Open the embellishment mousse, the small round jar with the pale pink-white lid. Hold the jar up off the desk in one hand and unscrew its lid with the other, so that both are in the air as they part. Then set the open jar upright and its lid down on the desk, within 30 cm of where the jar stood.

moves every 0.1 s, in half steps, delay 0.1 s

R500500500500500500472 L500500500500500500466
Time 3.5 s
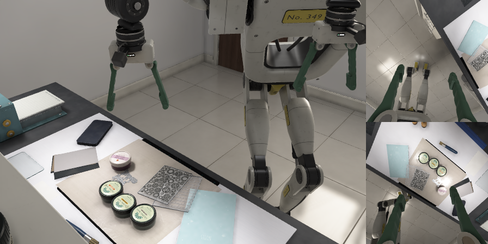C533 R468609433500600500400500499124e455511502 L588603440500600500400500499124e660509450

R499502502 L497500501500488504500
R496506503 L494502499499468511500
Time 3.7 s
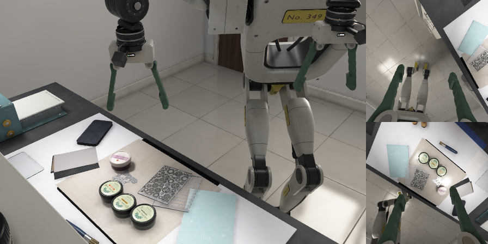C533 R468609433500600500400500499122e455511502 L588603441500600500400500498121e660509450

R495510506500502500500 L489504499500446518500
R493514510500504500500 L483506498502428523500
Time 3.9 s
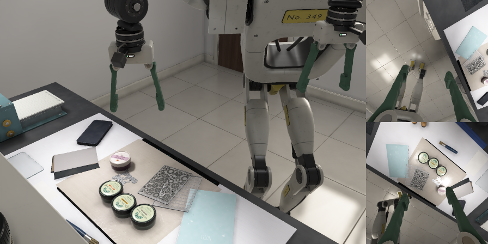C533 R468609433500600500400500499098e454511503 L588603440495600499402495483096e662510448

R491518513 L478508500504418527500e546552463
R486522518500502500500e491506513 L473510500511416528500e540560464
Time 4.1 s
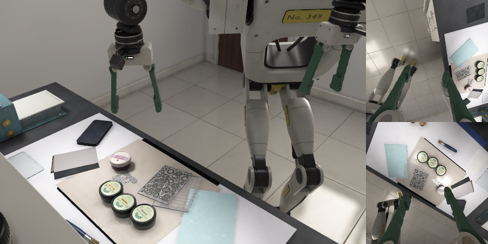C533 R467611434500600500400500501096e453512503 L585604440486599497411486457090e667514445

R483528520500504500500e496500516 L469510500512418529500
R482530522e494504517 L465512498516418530500
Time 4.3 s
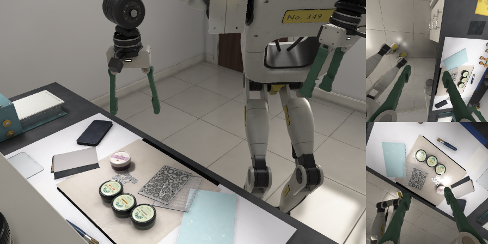C533 R465614436500600500400500501096e452513505 L583605440477597496430481431090e672520441

R481532524500502500500 L460514500519416534500
R478534525500504500500 L458516499523416534500
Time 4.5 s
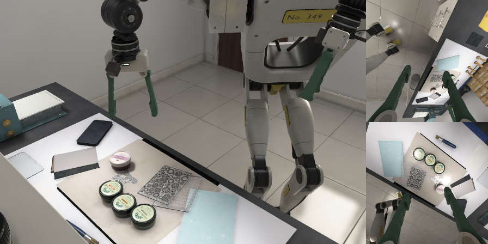C533 R463617439500600500400500503096e452514507 L579606440468594493457479412090e675526438

R478536525 L458518499528416537500
R477536527500504500500 L458520499532416539500
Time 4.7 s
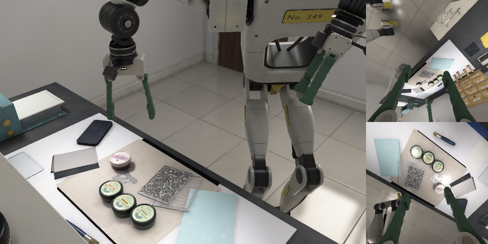C533 R461621441501600500400501504096e449516509 L574608440459591490488483402090e677532435

R479536528 L460524500537416541500
R479538528501502503500 L460524500541416543500e514574482
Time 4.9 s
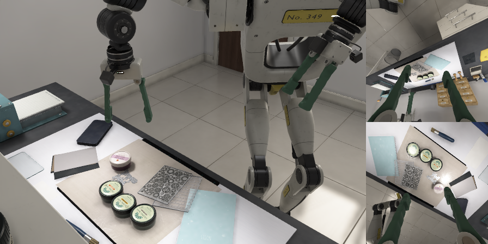C533 R459625444501600500400501506096e447520511 L570610440450585486520496402090e678539433

R477540528501504503500 L458526499548416547500e515584483
R477540528500504500500 L458528499552416551500e511594488
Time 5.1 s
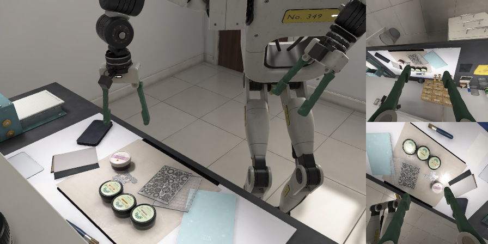C533 R456629447500600500400500506096e445522513 L565613440441579482548517414090e680547431

R477542528500504500500 L460532500556420553500
R477542528500504500500 L462532501560424555500
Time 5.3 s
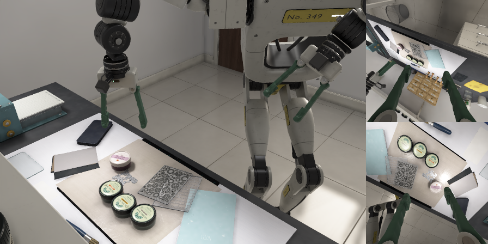C533 R454633450500600500400501508096e443526516 L561616440433571478566543438090e681557429

R477542527500504500500 L464532500561432556500
R480540526 L467532499561438556500
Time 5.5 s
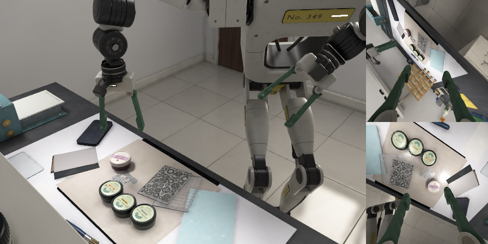C533 R451638453501600500400501509096e442529519 L557619440426562474567567469090e682570429

R481536524501504503500 L471530499558446554500
R485534521 L475526501555454550500e528654550
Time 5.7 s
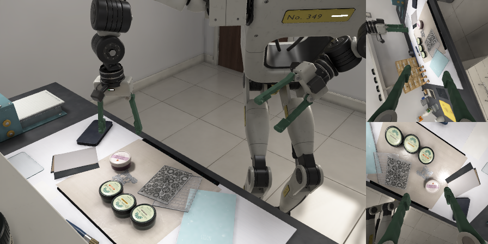C533 R449642456501600500401501510096e441531521 L553623440421553470555583500090e684586431

R486534520500502500500 L478524500552458549500e526646565
R486534518500502500500 L478524500550462548500e523644579
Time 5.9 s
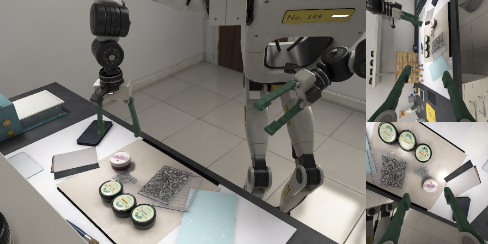C533 R448646458500600500401500511096e440532521 L550626440417545466538589526090e686602436

R487532513500504500500 L478526500551466550500e516642593
R489532512 L479526498552468551500
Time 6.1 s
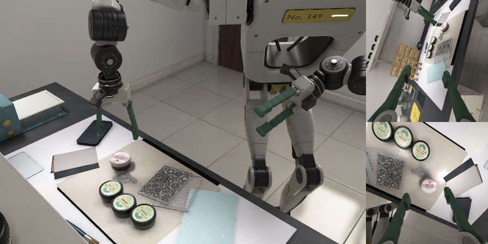C533 R446649460500600500401500512096e440533522 L548628440415537463517587547090e688617444

R490534511500502500500 L479524498558470558500
R494536508499504502500 L476520499563470566500
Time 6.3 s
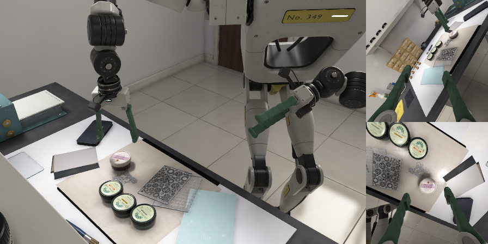C533 R445653461500600500401500513096e439534522 L546631440413529460496576565090e688630454

R497536505 L481518497568470573500
R498532504500504500500 L483514498571474576500e473582623
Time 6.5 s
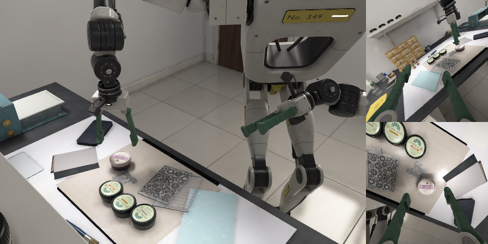C533 R445657462500600500401500515096e439536522 L543634440412519456471554579090e687642466

R498522499 L487510498559480566500e472560609
R501514498500502500500 L492504498543488549500e476540582
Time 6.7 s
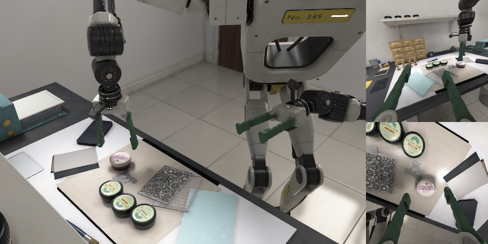C533 R444660462500600500401500516096e438538522 L542636440413507451454521586090e685651479

R501508498 L497500501524494528500
L500500500
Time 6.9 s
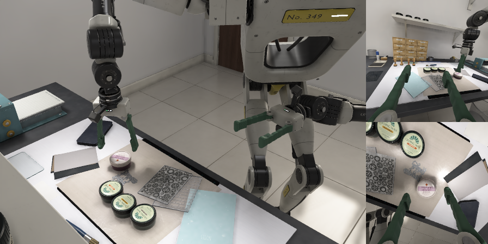C533 R444661462500600500401500517096e438540521 L541636439414501449449502586090e682656488

hold
hold
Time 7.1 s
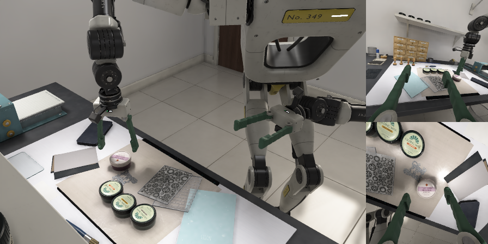C533 R444661462500600500401500517096e437540521 L541636440414500448448499586090e681657491

R500512500500500500492
R500528500
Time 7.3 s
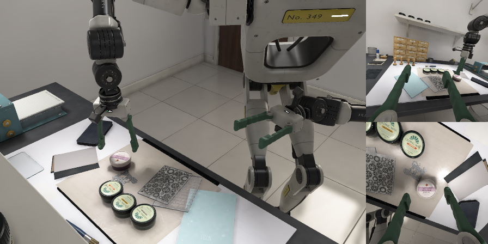C533 R444662462500600500401500517096e437540521 L541636440414500448448500586090e681657491

R501542498
R501546498
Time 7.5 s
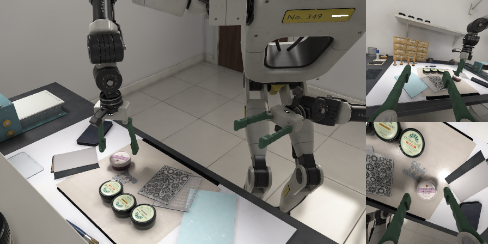C533 R445665462500600500401500517089e437542520 L541636440414500448448500586090e681657491

R501538498
R501524498
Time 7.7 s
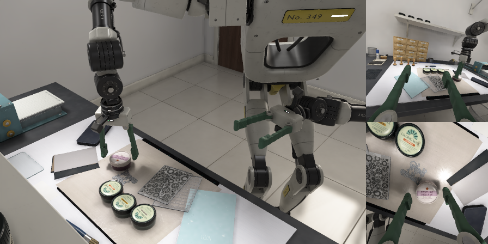C533 R445670462500600500401500517088e436547519 L541636440414500448448500586090e681657491

R501512498
hold
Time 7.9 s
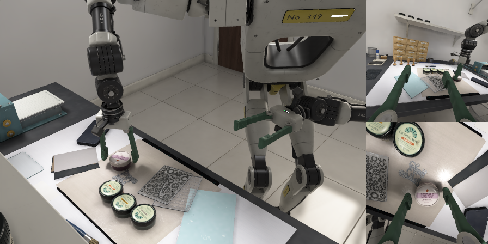C533 R445672461500600500401500517088e436549519 L541636440414500448448500586090e681657491

hold
R500500500500500500462
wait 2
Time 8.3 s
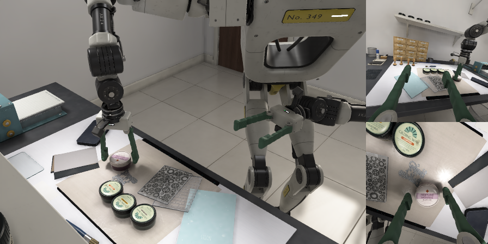C533 R445673461500600500401500517088e435550519 L541636440414500448448500586090e681657491

hold
hold
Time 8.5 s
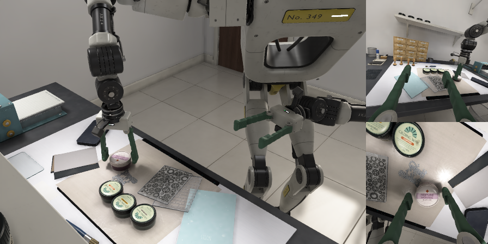C533 R445673461500600500401500517080e435550519 L541636440414500448448500586090e681657491

hold
hold
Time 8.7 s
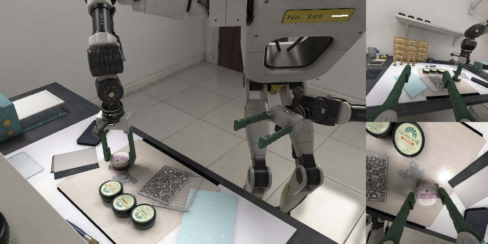C533 R445673461500600500401500517067e435550519 L541636440414500448448500586090e681657491

hold
hold
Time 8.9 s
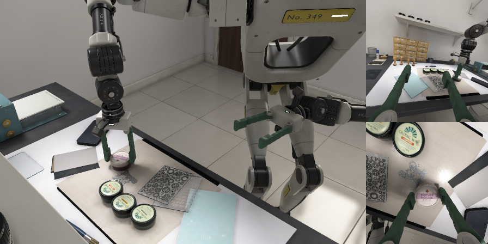C533 R445673461500600500401500517067e435550519 L541636440414500448448500586090e681657491

hold
R500484500
R500464500
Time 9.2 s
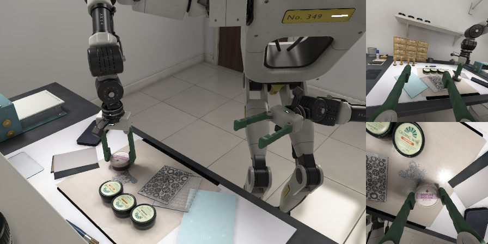C533 R445673461500600500401500517066e435550519 L541636440414500448448500586090e681657491

R503438499
R507418499500498500500
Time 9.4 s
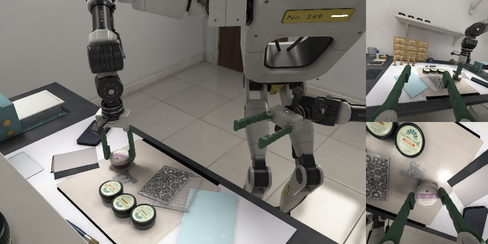C533 R445669461500600500401500517066e436547519 L541636440414500448448500586090e681657491

R520416492500496500500
R538426488501496498500
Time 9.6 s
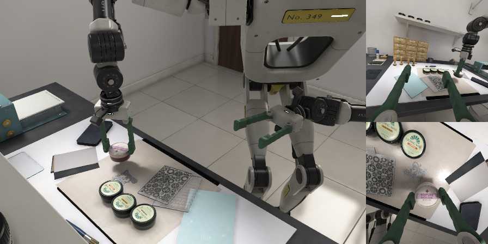C533 R445661461500600500401500516066e437540521 L541636440414500448448500586090e681657491

R559438476501496498500
R575446471500496500500
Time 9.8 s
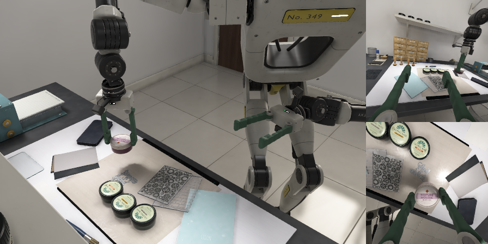C533 R449653460500600500401500515066e439537522 L541636440414500448448500586090e681657491

R581456469500496500500
R580466471501496498500e503502454
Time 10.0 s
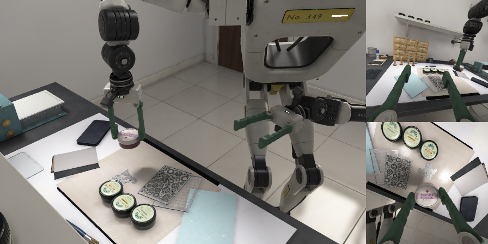C533 R457647457500600500401500513066e439537520 L541636440414500448448500586090e681657491

R575474471501496498500e515474445
R574478470e525454441
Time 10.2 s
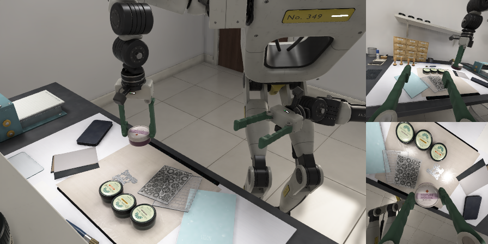C533 R465643454499600500401500512066e439537515 L541636440414500448448500586090e681657491

R578478470499496497500e533448438
R587478466499496497500
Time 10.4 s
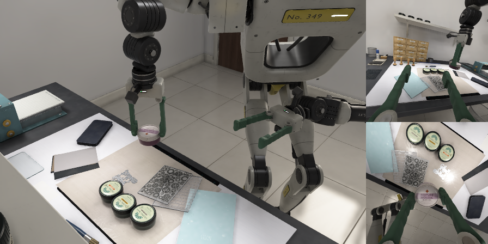C533 R473641451499600500401499511066e442532508 L541636440414500448448500586090e681657491

R593476462498496499500
R600478461499496497500
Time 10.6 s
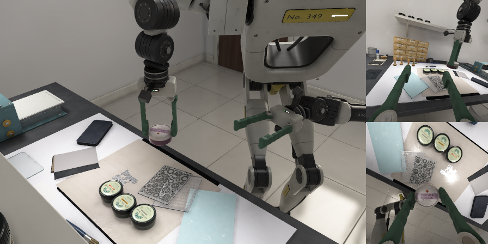C533 R482638447499600500400499509066e446526500 L541636440414500448448500586090e681656491

R601476459499496497500
R600478461499494497500
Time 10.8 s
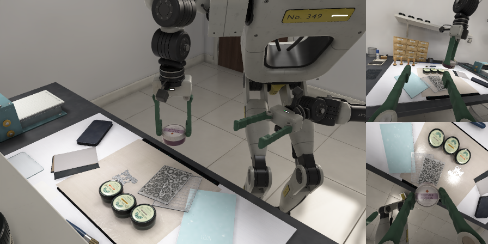C533 R492636444499600500400499508066e452520491 L541636440414500448448500586090e681656491

R600478461499494497500e562472431
R598478462499496497500e550498433
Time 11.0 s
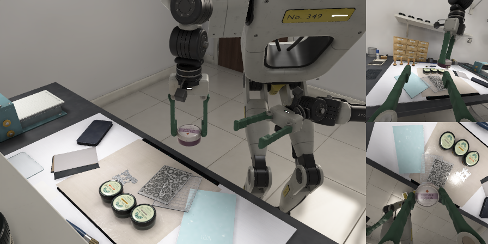C533 R503634440499600500400499506066e460515483 L541636440414500448448500586090e681656491

R592478464499496497500e537518436
R571484471e524524449
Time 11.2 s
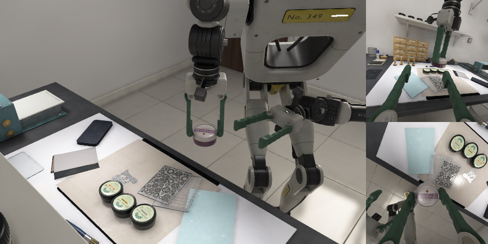C533 R514632436499600500400499504066e466514475 L541636440414500448448500586090e681657491

R546488481498498499500e514522464
R522494491e504514484
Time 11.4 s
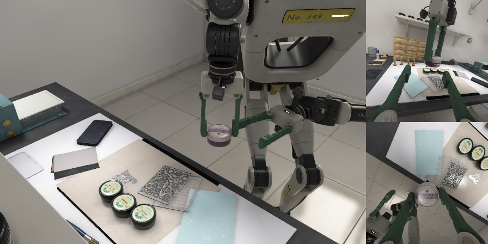C533 R522630432500600500400500503066e469516469 L541636439414500448448500586090e681657491

hold
hold
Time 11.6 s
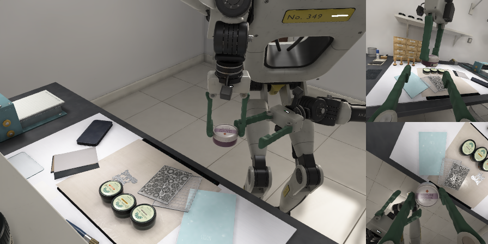C533 R525629431500600500400500503066e470518467 L541636440414500448448500586090e681657491

R500498500
L498500499500500500496
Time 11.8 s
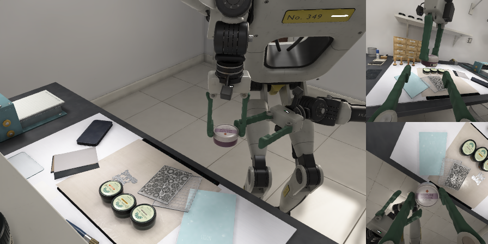C533 R525629431500600500400500503066e469518467 L541636440414500448448500586090e681657491

L488500494
L475498487
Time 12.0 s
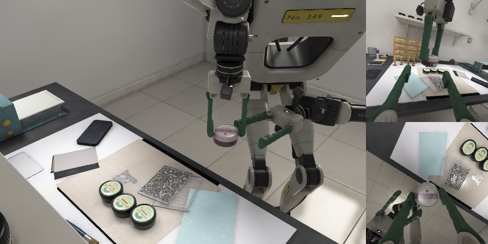C533 R525629431500600500400500503066e469518467 L541636439414500448448500586090e681657490

L451498477
L431498467
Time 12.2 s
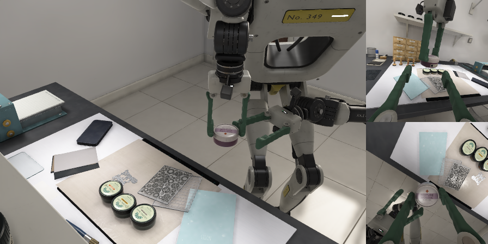C533 R525629431500600500400500503066e470518467 L539636438414500448448500586086e679656490

L430496465
L442498468e446484475
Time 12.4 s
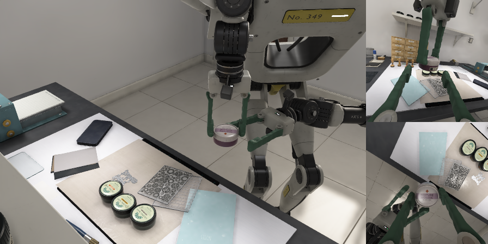C533 R525629431500600500400500503066e470518467 L531636435414500448448500586086e671656488

L459498479
L475498487
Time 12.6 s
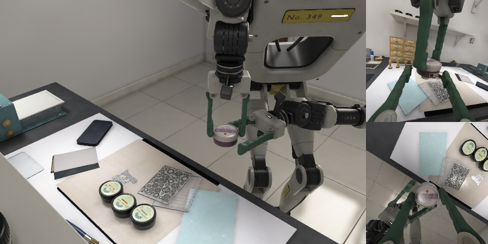C533 R525629431500600500400500503066e470518467 L525636431414500448448500586086e665654485

L488500494
hold
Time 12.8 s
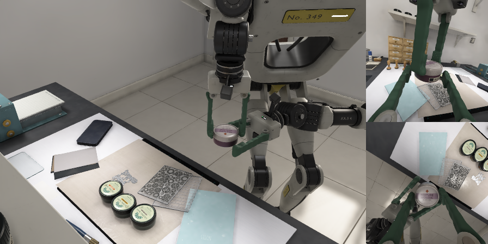C533 R525629431500600500400500503066e470518467 L522635430414500448448500586086e662653484

hold
L503500499500500500460
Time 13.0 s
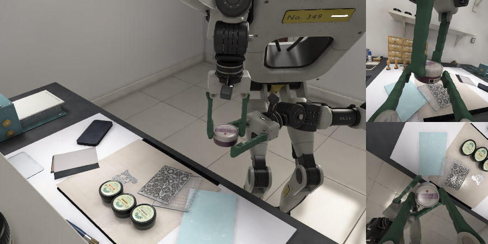C533 R525629431500600500400500503066e469518467 L521635430414500448448500586086e661653484

L503500499500500500460
L500498500500500500460
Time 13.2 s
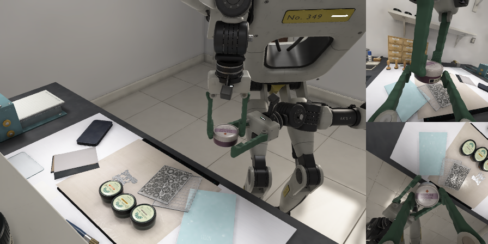C533 R525629431500600500400500503066e469518467 L521635429414500448448500586083e662653484

L500498500500500500468
L500500500
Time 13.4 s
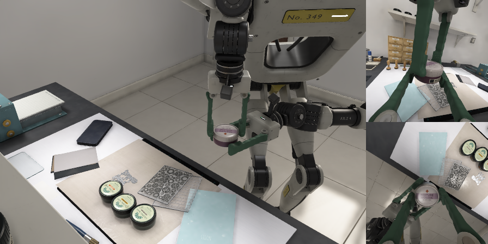C533 R525629431500600500400500503066e469518467 L521635429414500448448500586058e662653484

hold
hold
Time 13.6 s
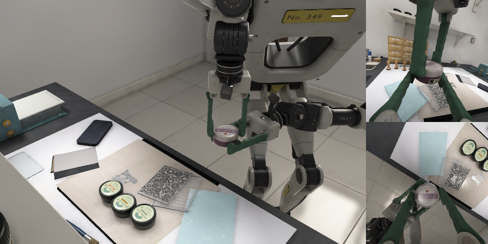C533 R525629431500600500400500503066e470518467 L521635429414500448448500586056e662653484

hold
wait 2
R500498500500480500500 L500500500500504500500
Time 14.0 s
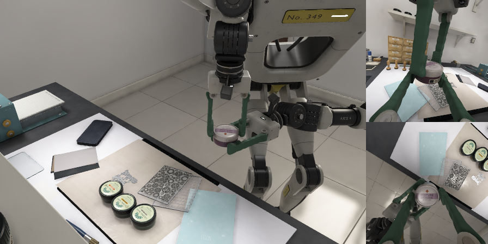C533 R525629431500600500400500503066e469518467 L521635429414500448448500586056e662653484

R500498500500456500500 L500500500500506500500
R500500500502428501500 L499500502499512502500
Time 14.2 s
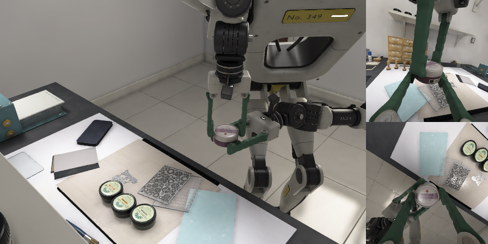C533 R525629431500600499400500499066e470518467 L521635429414500448448500586056e662653484

R500500500502408501500 L498500504499518502500
R500498500502400501500e502496501 L501500503500520500500
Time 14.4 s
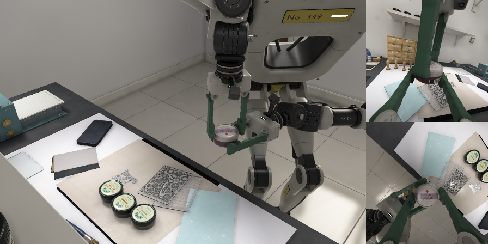C533 R525629431500600500403500476066e470517467 L521635429413500450450500587056e662652483

R500498500502398501500 L501498503500516500500
R498498499502400501500 L499500502500514500500
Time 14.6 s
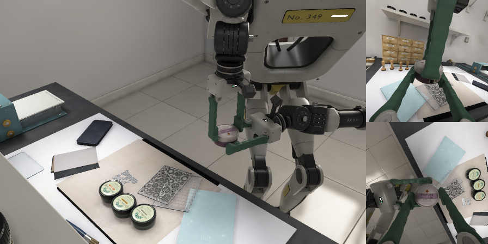C533 R525629431500600500418500442066e470517467 L521635430410500457457500590056e665651479

R497498501500402500500 L498500504499514502500
R500498500500402500500 L501500503499514502500
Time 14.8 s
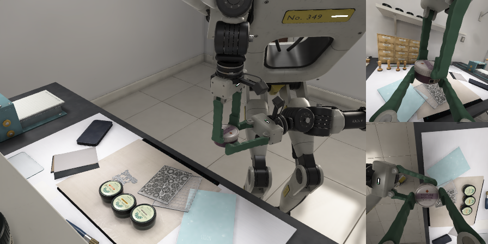C533 R525629431500600500445500417066e471516467 L521635430408500461461500592056e666650476

R500498500500400500500 L501500503500514500500
R498496499500402500500e504496502 L501500503500514500500
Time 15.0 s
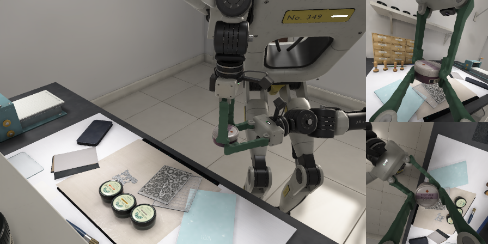C533 R525629431500600500478500403066e472515468 L521635430406500466466500594056e668648474

R498498499500402500500 L500500504500514500500
R498498499500402500500 L500502504500514500500
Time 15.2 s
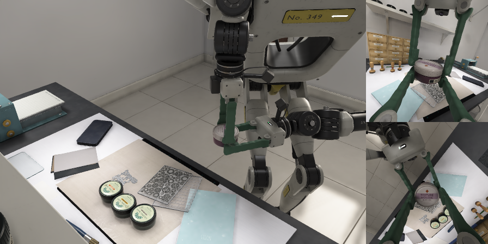C533 R525629431500600500514500401066e472514468 L521635430404500471471500596056e669647471

R500496500500402500500 L501500503499516502500
R500496500499400502500e504496502 L503500504499516502500
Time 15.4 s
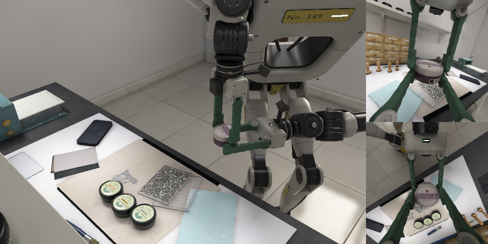C533 R525629431500600500548500412066e472514468 L521635430403500475475500597056e670645469

R501496498500400500500 L503500504500514500500
R498496499500402500500 L500502504500514500500
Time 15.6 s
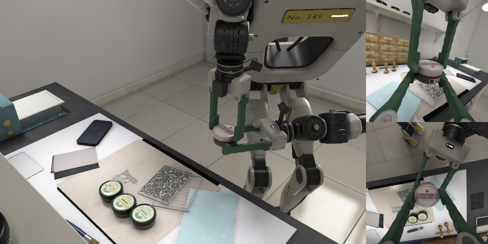C533 R525628431500600500576500435066e473513468 L521635430402500481481500598056e670643466

R498496499500402500500 L500502504500514500500
R500496500500402500500 L500502504500514500500
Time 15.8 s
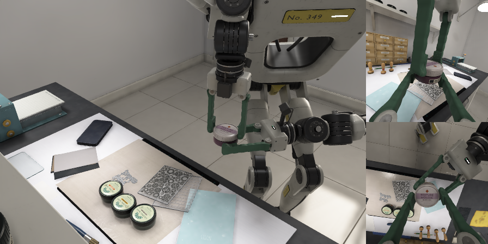C533 R525628431500600500594500466066e473512469 L521635431401500486486500599056e671641464

R501496498500402500500 L501502503500514500500
R499496497500400500500e500496504 L500502504500514500500e500478478
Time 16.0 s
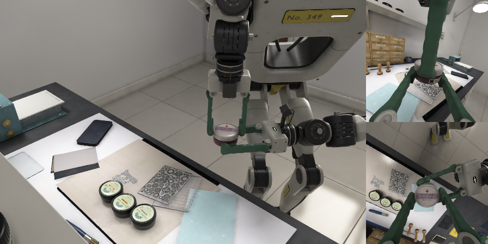C533 R525628432500600500600500502066e474511469 L521635431400500491491500600056e671640462

R499496497500400500500 L500502504500514500500
R501494498500402500500 L500504504500514500500
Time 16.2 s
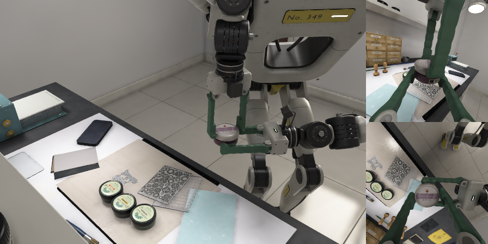C533 R525628431500600500593500537066e474511469 L521635431400500496496500600056e671638460

R501494498500402500500 L500502504500514500500
R501494498499402497500 L500504504500514500500
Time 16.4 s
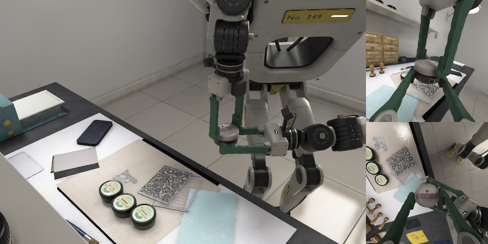C533 R525628431500600500574500568066e475510469 L521635431400500501501500600056e670635458

R500496500499402497500 L500504504500514500500
R500496500500400500500e498496504 L500504504500514500500
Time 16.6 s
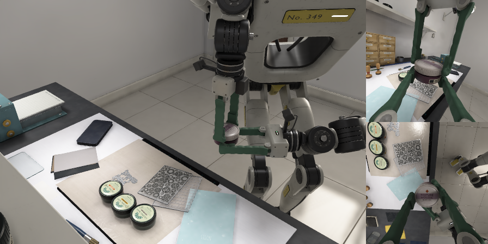C533 R525628431500600500545500589066e475509470 L521635432400500506506500600056e670633456

R501494498500400500500 L500502504500514500500
R501494498500402500500 L501504503500514500500
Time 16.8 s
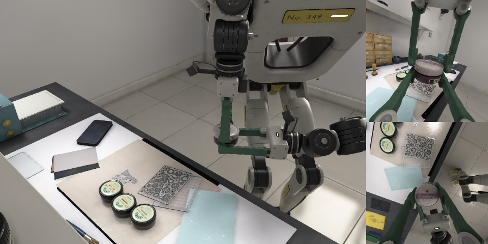C533 R525628431500600500510500599066e476508470 L521635432401500511511500599056e669631454

R500494500500402500500 L498504504500516500500
R500496500500402500500 L500506504500516500500
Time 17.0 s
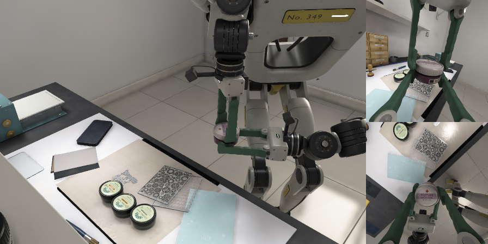C533 R525628431500600500474500597066e476508470 L521635432401500516516500599056e667629452

R500496500501402498500 L501506503501514498500
R500496500501408498500e496500503 L501504503501512498500
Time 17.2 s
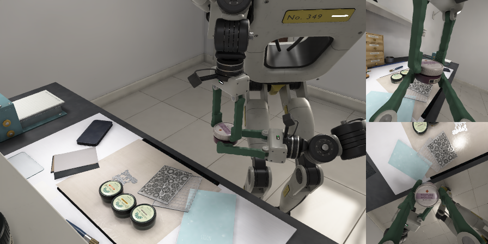C533 R525628431500600500442500581066e477507470 L521635432403500522522500597056e666626450

R499496502500426500500e483516498 L499502502500510500500
R499500502500448500500e479528494 L497498501499508502500
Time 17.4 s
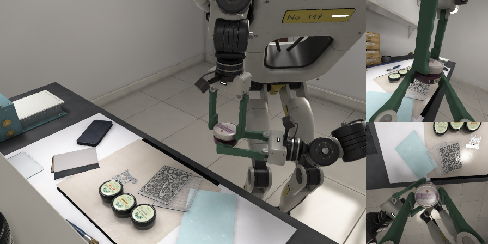C533 R525627431500600500418500557066e477506471 L521636432404500527527500596056e664624449

R499502502500474500500
R500500500500492500500 L500498500
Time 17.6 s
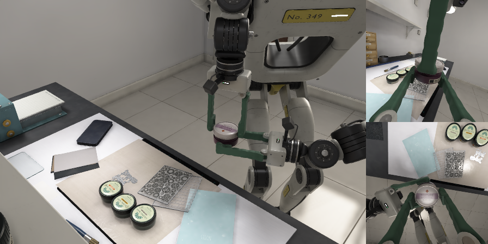C533 R525627431500600500408500539066e475509470 L521635433405500530530500595056e662622448

hold
hold
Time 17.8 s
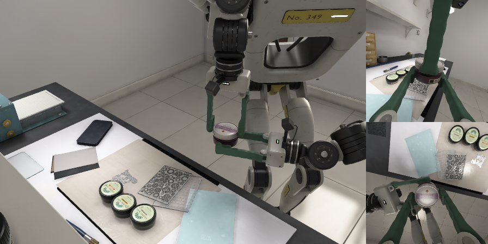C533 R525627431500600500406500535066e474510470 L521635433405500530530500595056e662622447

R497490501e492504503
R494480504500504500500e482508509
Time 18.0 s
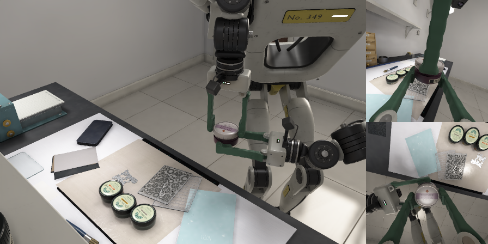C533 R525627431500600500406500535066e474510470 L521635433405500530530500595056e662622447

R479478514500520500500e466514523
R461482528500540500500e453516539
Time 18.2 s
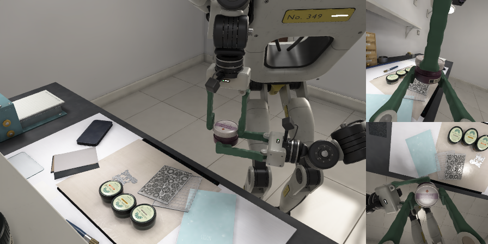C533 R524625431500600500407500536066e472510471 L521635432405500530530500595056e662622448

R441488542500568500500e440520557
R427494551502592501500e436522569
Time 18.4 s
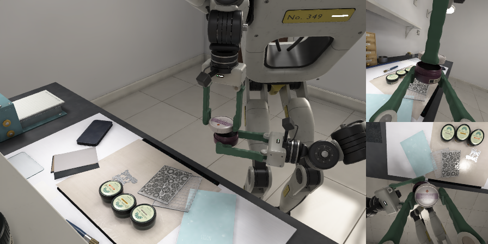C533 R521623434500600500413501549066e467512475 L521635433405500530530500595056e662622448

R423504555502600501500e438526574
R425512554502600501500
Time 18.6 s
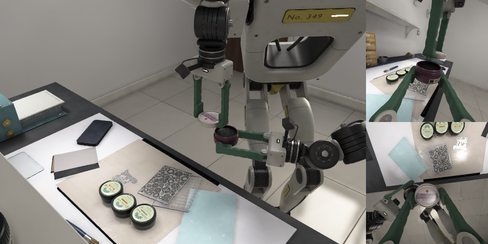C533 R513622439501600499433501575066e460515483 L521635433405500530530500595056e662622448

R429526551502600501500
R431542548501602503500
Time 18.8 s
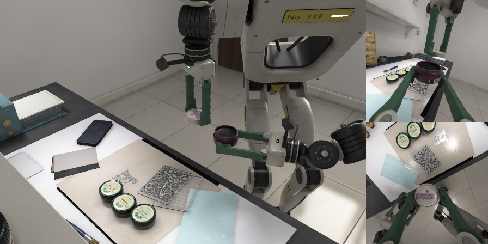C533 R505623445501600500465501594066e453519491 L521635433405500530530500595056e662622448

R435556543501604503500
R441562542501604503500
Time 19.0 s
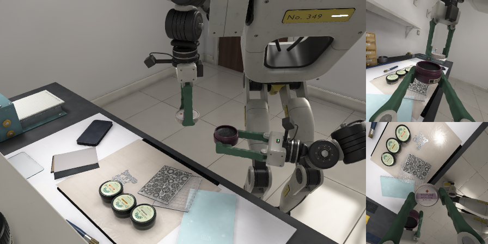C533 R498628451501600500502500600066e447526498 L521635433405500530530500595056e662622448

R444564539502602501500
R447564538501598503500
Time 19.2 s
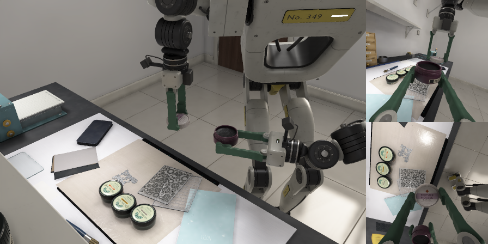C533 R491634455501600500540500592066e442535503 L521635433405500530530500595056e662622448

R459550528501576503500
R472532520499548502500e487556529
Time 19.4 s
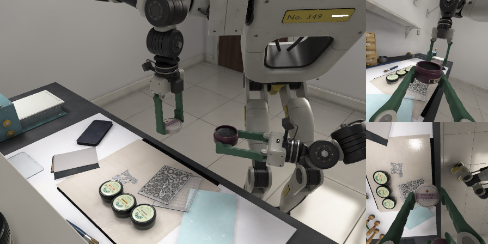C533 R486641459501600500570499572066e437546509 L521635433405500530530500595056e662622448

R480520512499534502500e496524521
R483516512501530503500e496510516
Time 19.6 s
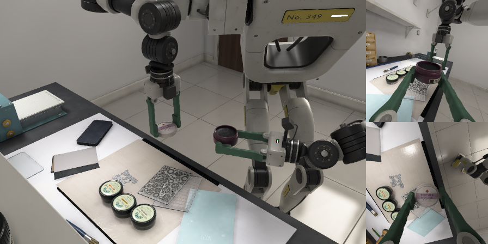C533 R483645461501600500582499557066e435554512 L521635433405500530530500595056e662622448

R483516512502528501500e495506518
R483520512500528500500e499490520
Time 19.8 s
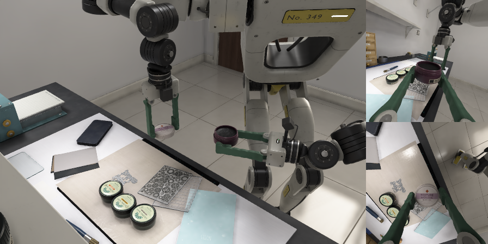C533 R481647462500600500588500547066e435555514 L521635433405500530530500595056e662622447

R483522512499532502500e503462515
R475536519499552502500e511428514
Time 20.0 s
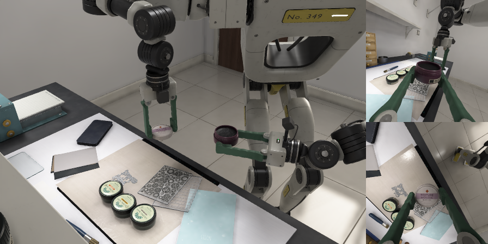C533 R479649463500600500593500538066e435554516 L521635432405500530530500595056e662622448

R464552527500576500500e514424516
R462568526498592499500
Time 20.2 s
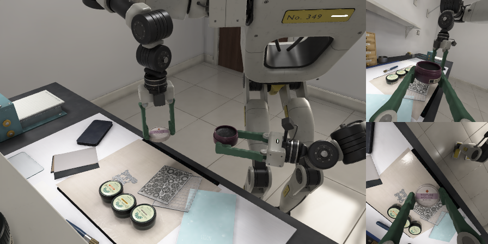C533 R476653465499600501598500521066e436548517 L521635433405500530530500595056e662622448

R468578519498600499500
R480576512497594501500
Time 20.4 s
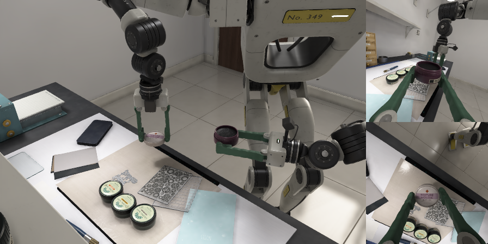C533 R472660468500600501599500487066e437544519 L521635433405500530530500595056e662622447

R492568507499580502500
R499550502499556502500
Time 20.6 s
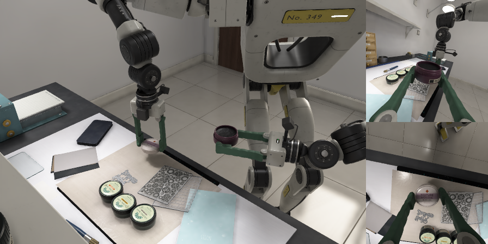C533 R470668470500600500588500453066e436547519 L521635433405500530530500595056e662622447

R500534500500526500500
R500520500
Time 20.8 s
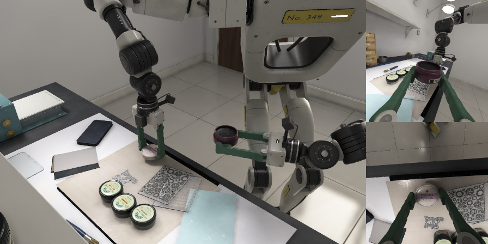C533 R470674470500600500576500435066e435553518 L521635433405500530530500595056e662622447

R502514501500500500500
R500508500
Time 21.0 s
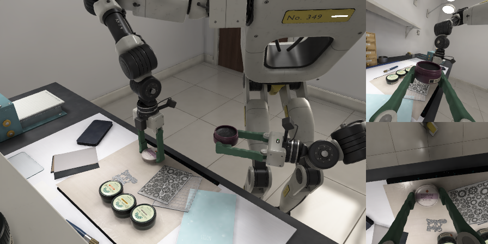C533 R470676470500600500574500432066e435555517 L521635433405500530530500595056e662622447

R500502500500500500520
R500500500
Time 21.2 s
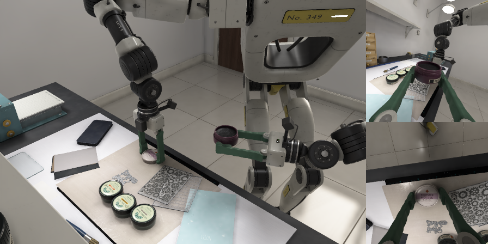C533 R470677470500600500574500432066e435556517 L521635433405500530530500595056e662622447

hold
hold
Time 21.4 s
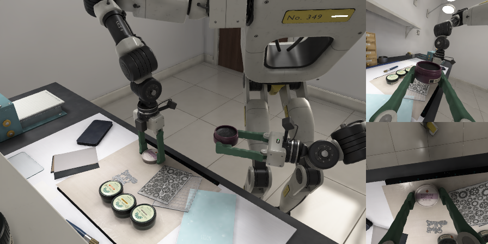C533 R470677470500600500574500432074e435556517 L521635433405500530530500595056e662622447

hold
hold
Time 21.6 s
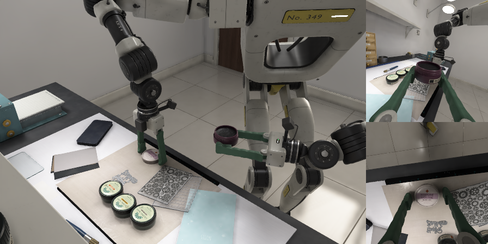C533 R470677470500600500574500432087e435556517 L521635433405500530530500595056e662622447

R500482500500500500504
R500460500
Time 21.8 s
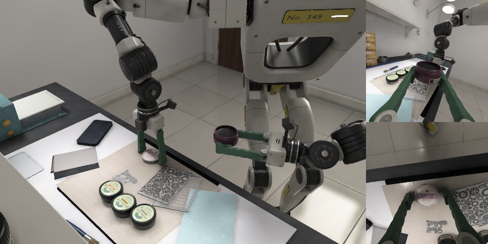C533 R470677470500600500574500432089e435556517 L521635433405500530530500595056e662622447

R504430497500498500500
R513408493500496500500
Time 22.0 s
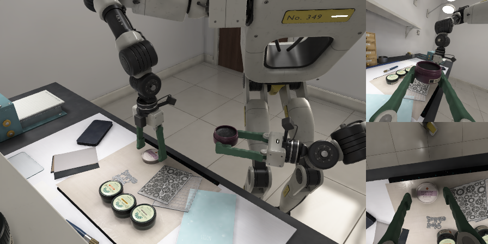C533 R470672470500600500574500432091e435552518 L521635433405500530530500595056e662622447

R524410483500492500500
R537424476501488498500e497516496
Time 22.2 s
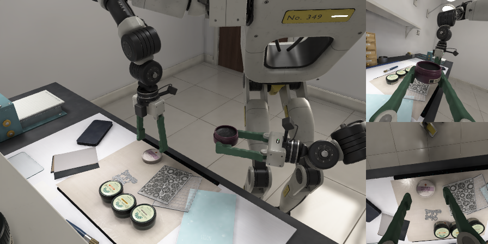C533 R471661469500600499575500434091e437544519 L521635433405500530530500595056e662622447

R540438473503488499500e489542486
R535450475502490501500e497524471
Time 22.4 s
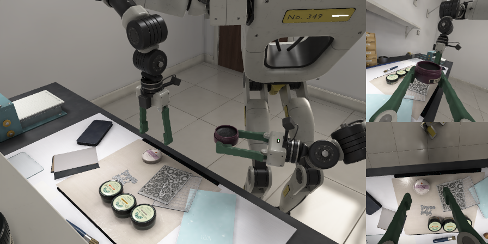C533 R476653466500600499578499437091e436544519 L521635433405500530530500595056e662622448

R533460479502492501500e505488464
R534462477501492498500e515454463
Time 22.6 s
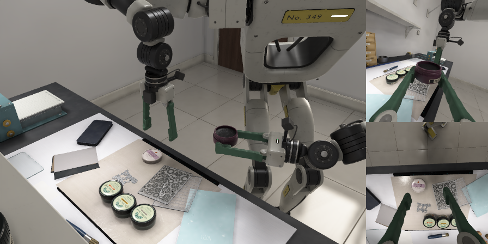C533 R479649464499600500580500440091e436547516 L521635433405500530530500595056e662622448

R538458474501490498500
R548444466500486500500
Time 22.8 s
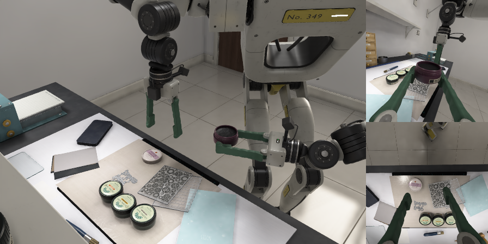C533 R483644461500600500582500443091e438542512 L521635433405500530530500595056e662622448

R560428457500482500500
R570420450501482498500
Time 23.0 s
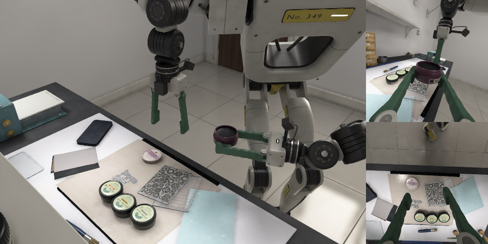C533 R488638457499600500585501447091e441533506 L521635433405500530530500595056e662622448

R573424449499482497500
R577442445499482497500e563436442
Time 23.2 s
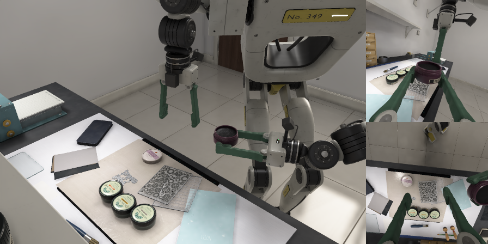C533 R496629452499600500588501453091e448522500 L521635433405500530530500595056e662622448

R584460440499482497500e567450429
R590480433501482498500e574460416
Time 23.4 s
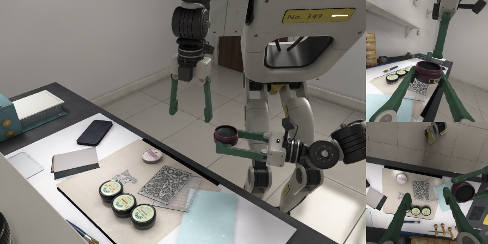C533 R504624446499600500591501460091e455514494 L521635433405500530530500595056e662622448

R590496433501484498500e568482411
R580516444499488497500e545516415
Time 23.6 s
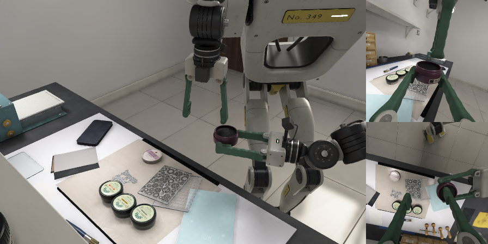C533 R514622439499600501594501466091e464509484 L521635433405500530530500595056e662622448

R559530458e524540427
R531540475498498499500e500550446
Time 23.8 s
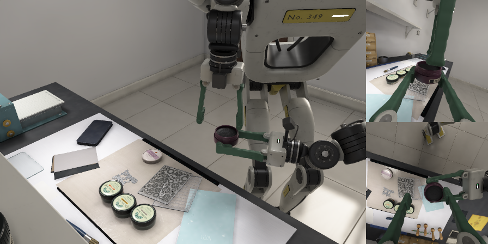C533 R523624434499600501595501470091e470510475 L521635433405500530530500595056e662622448

R508544488
R500536496
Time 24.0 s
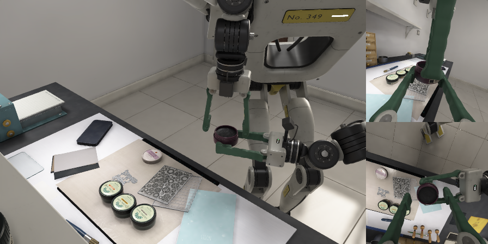C533 R525629432499600501595501470091e471515468 L521635433405500530530500595056e662622448

R500520500
R499508502
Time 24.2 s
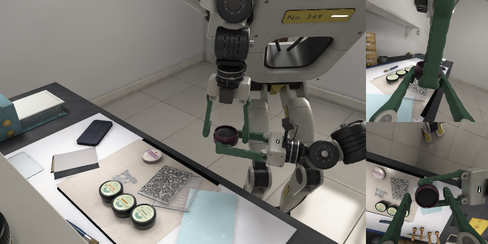C533 R525632431499600501595501470091e471518465 L521635432405500530530500595056e662622448

hold
hold
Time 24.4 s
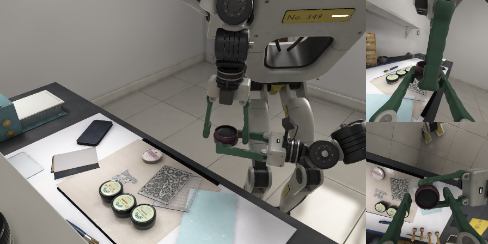C533 R525633432499600500595501470091e471519465 L521635433405500530530500595056e662622447

R500500500498500499460
R500500500500500500460
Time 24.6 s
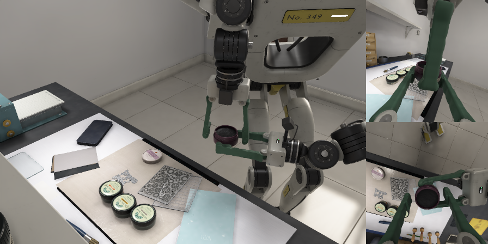C533 R525633431500600500595500470091e471519465 L521635433405500530530500595056e662622447

R500500500500500500460
hold
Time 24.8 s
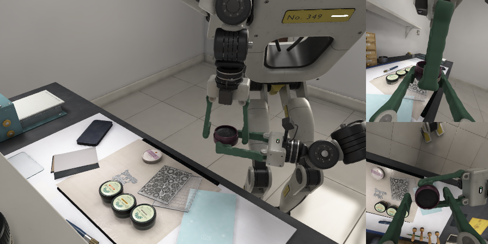C533 R525633432500600500595500470086e471519465 L521635433405500530530500595056e662622447

R500500500500500500464
hold
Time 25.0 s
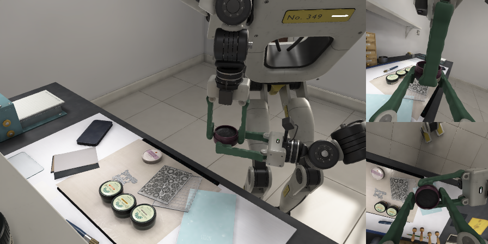C533 R525633431500600500595500470062e471519465 L521635433405500530530500595056e662622447

hold
hold
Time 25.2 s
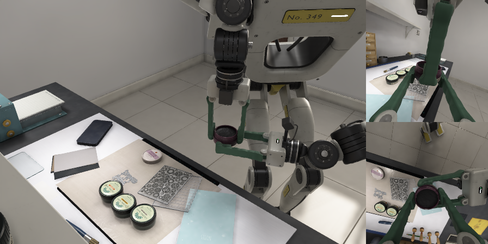C533 R525633431500600500595500470060e471519465 L521635433405500530530500595056e662622448

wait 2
L500500500500500500530
hold
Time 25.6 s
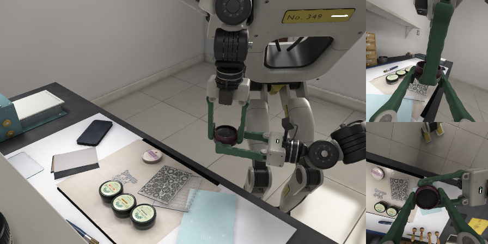C533 R525633431500600500595500470060e471519465 L521635433405500530530500595056e662622448

hold
hold
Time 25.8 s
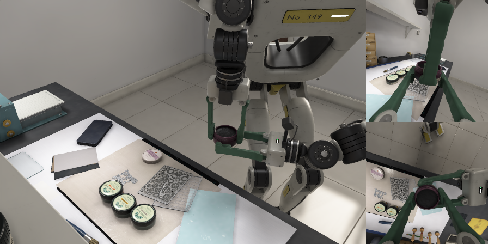C533 R525633432500600500595500470060e471519465 L521635433405500530530500595061e662622448

hold
hold
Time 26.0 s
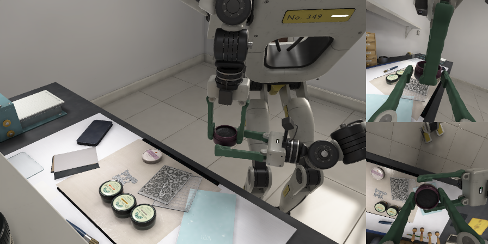C533 R525633432500600500595500470060e471519465 L521635433405500530530500595086e662622448

hold
hold
R497500501 L518500496
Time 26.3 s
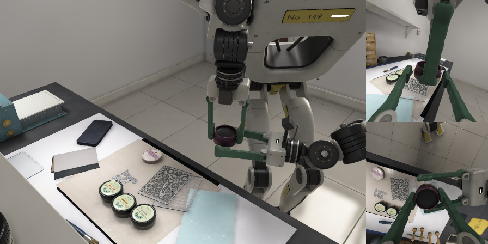C533 R525633432500600500595500470060e471519465 L521635433405500530530500595086e662622448

R492500503 L537500489
R475502510 L561502482
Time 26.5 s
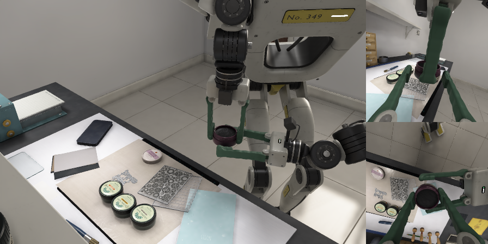C533 R524633432500600500595500470060e471519465 L523635432405500530530500595086e663622447

R453508521500498500500 L579500482500500500500
R427516533500494500500 L586500490
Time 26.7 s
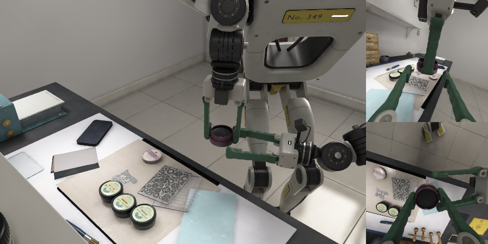C533 R521634433500600500595500470060e469519467 L531635430405500530530500595086e669623447

R406524540500484500500 L582500506
R398530542500466500500e419554580 L580500523e585508514
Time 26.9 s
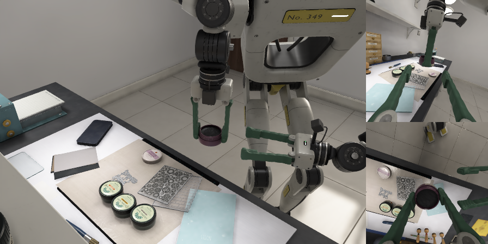C533 R513636437500600500596500473060e462522473 L540635429404500529529500596086e677624447

R398532542500450500500e424560585 L578500537
R400532541501442503500e440542584 L564500537
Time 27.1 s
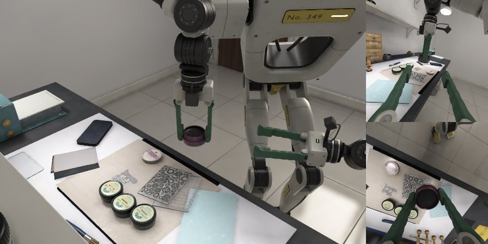C533 R502639441501600500599499488060e453528481 L548635432404500529529500596086e687625449

R403530541501442503500e460522578 L546500528
R409528537501446503500e464530576 L523500516
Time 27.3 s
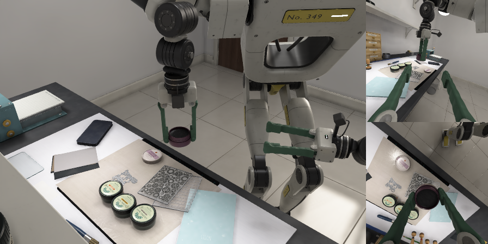C533 R491643446501600500600499509060e446533491 L555635436404500529529500596086e695626452

R416526534499448502500e460558578
R425524529499454502500
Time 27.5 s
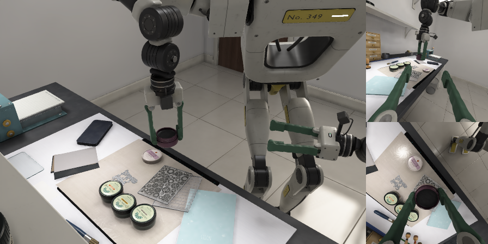C533 R482646450501600500596499528060e442537500 L557635438404500530530500596086e698627453

R444518523501468503500
R461512516500478504500e489538530
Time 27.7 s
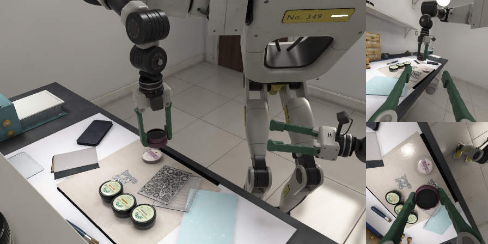C533 R475648453502600500590498543060e437546508 L556635437405500530530500595086e698627453

R467508512500480504500e491528527 L503500499
R467508512501480503500e494510526
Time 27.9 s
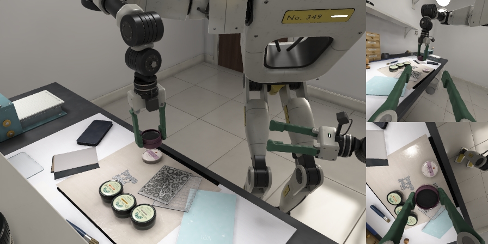C533 R471650454500600500587500550060e436551512 L556636437405500530530500595086e698627453

R466508514500480500500e502486523
R465510516500480500500e505468521
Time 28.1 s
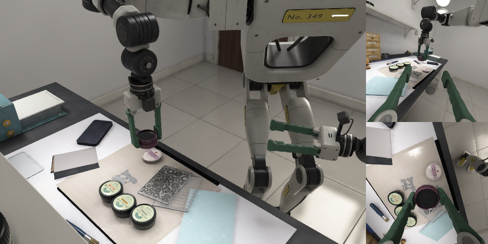C533 R468651455500600500583500556060e435552515 L557635437405500530530500595086e698626453

R454514519500472500500e512436522
R437522526500460500500e520414519
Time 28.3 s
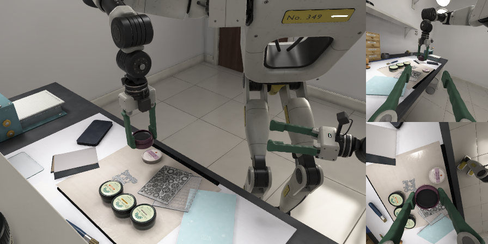C533 R464652457500600500578500563060e436549517 L557635437405500530530500595086e698627453

R426530532500454500500e518430518
R420542534500446500500
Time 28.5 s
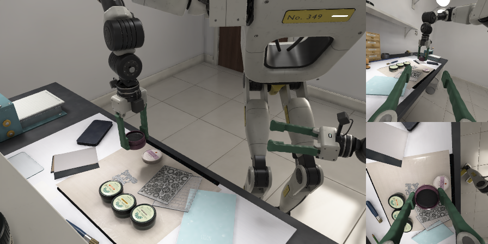C533 R456655460500600501566499575060e437541519 L557635437405500530530500595086e698627453

R426558530499442502500
R450572519499448502500
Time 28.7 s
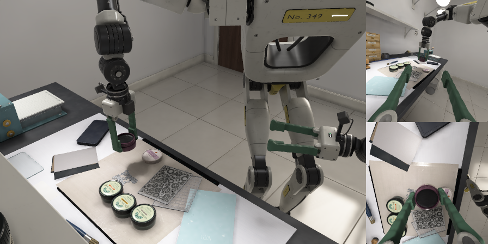C533 R448660464501600501550499587060e439537520 L557635437405500530530500595086e698626453

R475572510499460502500
R492558503500476500500
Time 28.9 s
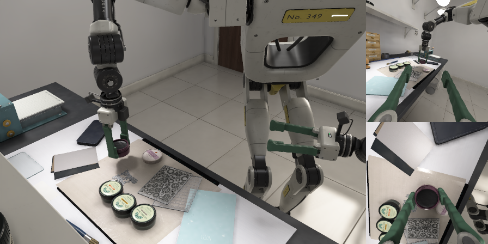C533 R444668466500600501534499594060e438539520 L557635437405500530530500595086e698627453

R499538502
R500522500
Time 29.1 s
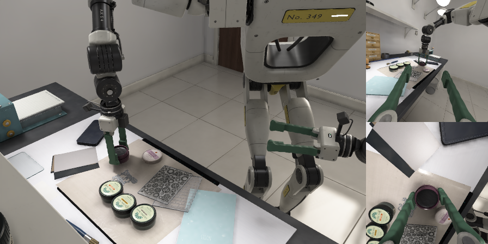C533 R443674466500600501527499596060e437544519 L557635437405500530530500595086e698627453

R502514501
hold
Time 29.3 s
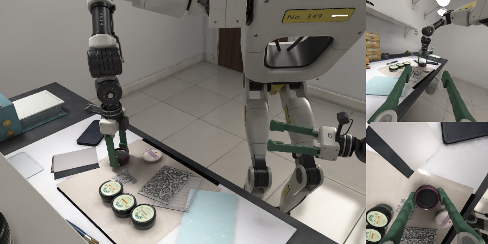C533 R443676466500600500527500596060e436546518 L557635437405500530530500595086e698627453

R501500498500500500526
hold
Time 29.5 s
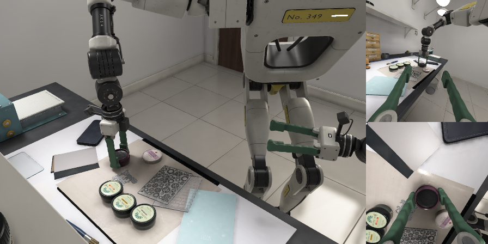C533 R443676466500600500527500596060e436547518 L557635437405500530530500595086e698627453

R500500500
hold
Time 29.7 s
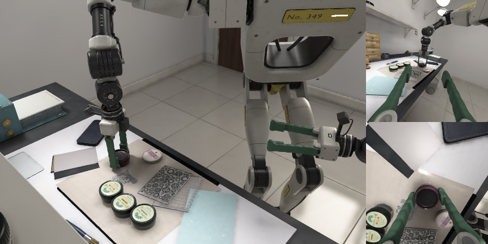C533 R443676466500600500527500596066e436547518 L557635437405500530530500595086e698627453

hold
hold
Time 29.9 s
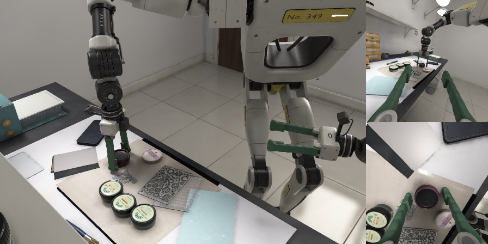C533 R443676466500600500527500596086e436547518 L557635437405500530530500595086e698627453

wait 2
R500488500
R500474500
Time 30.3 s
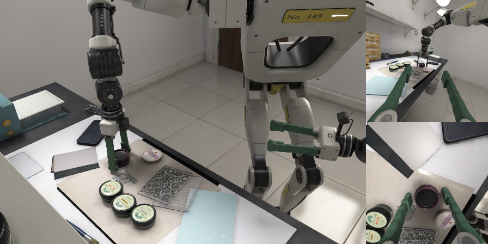C533 R443676466500600500527500596086e436547518 L557635437405500530530500595086e698627453

R500450500
R500432500
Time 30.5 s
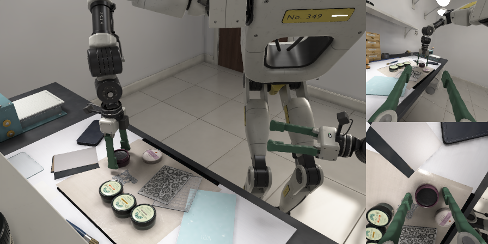C533 R443674466500600500527500596086e437544518 L557635437405500530530500595086e698627453

R500422500
R500426500500500500500e519446521
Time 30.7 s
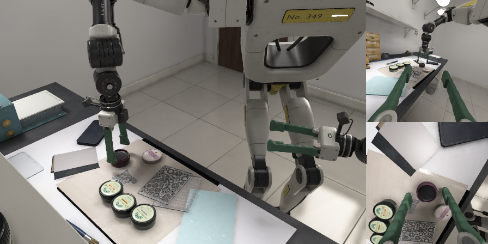C533 R443667466500600500527500596086e438538520 L557635437405500530530500595086e698627453

R500444500
R500466500
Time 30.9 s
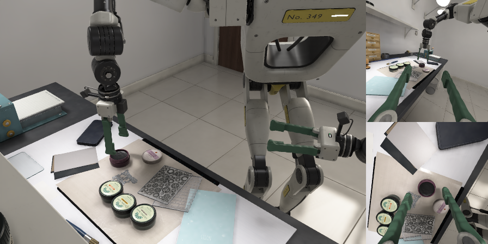C533 R443658466500600500527500596086e440532522 L557635437405500530530500595086e698627453

R500484500
hold
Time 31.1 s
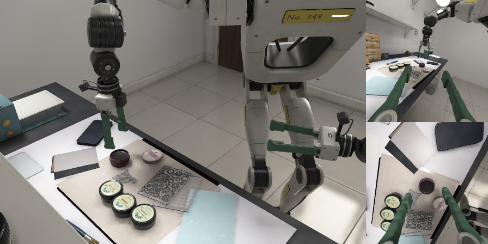C533 R443654466500600500527500596086e441529523 L557635437405500530530500595086e698627453

hold
hold
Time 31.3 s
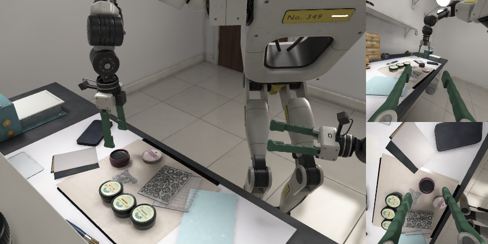C533 R443654466500600500527500596086e442528523 L557635437405500530530500595086e698627453

hold
hold
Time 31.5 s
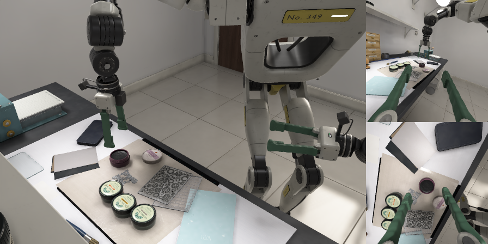C533 R443654466500600500527500596086e442529523 L557635437405500530530500595086e698627453

hold
hold
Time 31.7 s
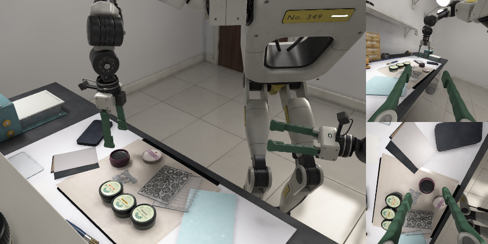C533 R443654466500600500527500596086e442529523 L557635437405500530530500595086e698627453

hold
hold
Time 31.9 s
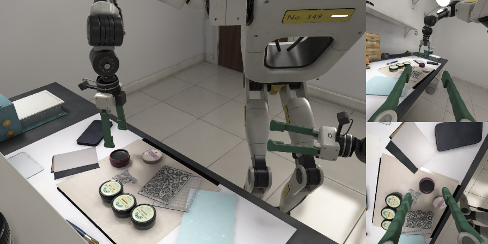C533 R443654466500600500527500596086e442529523 L557635437405500530530500595086e698627453

done
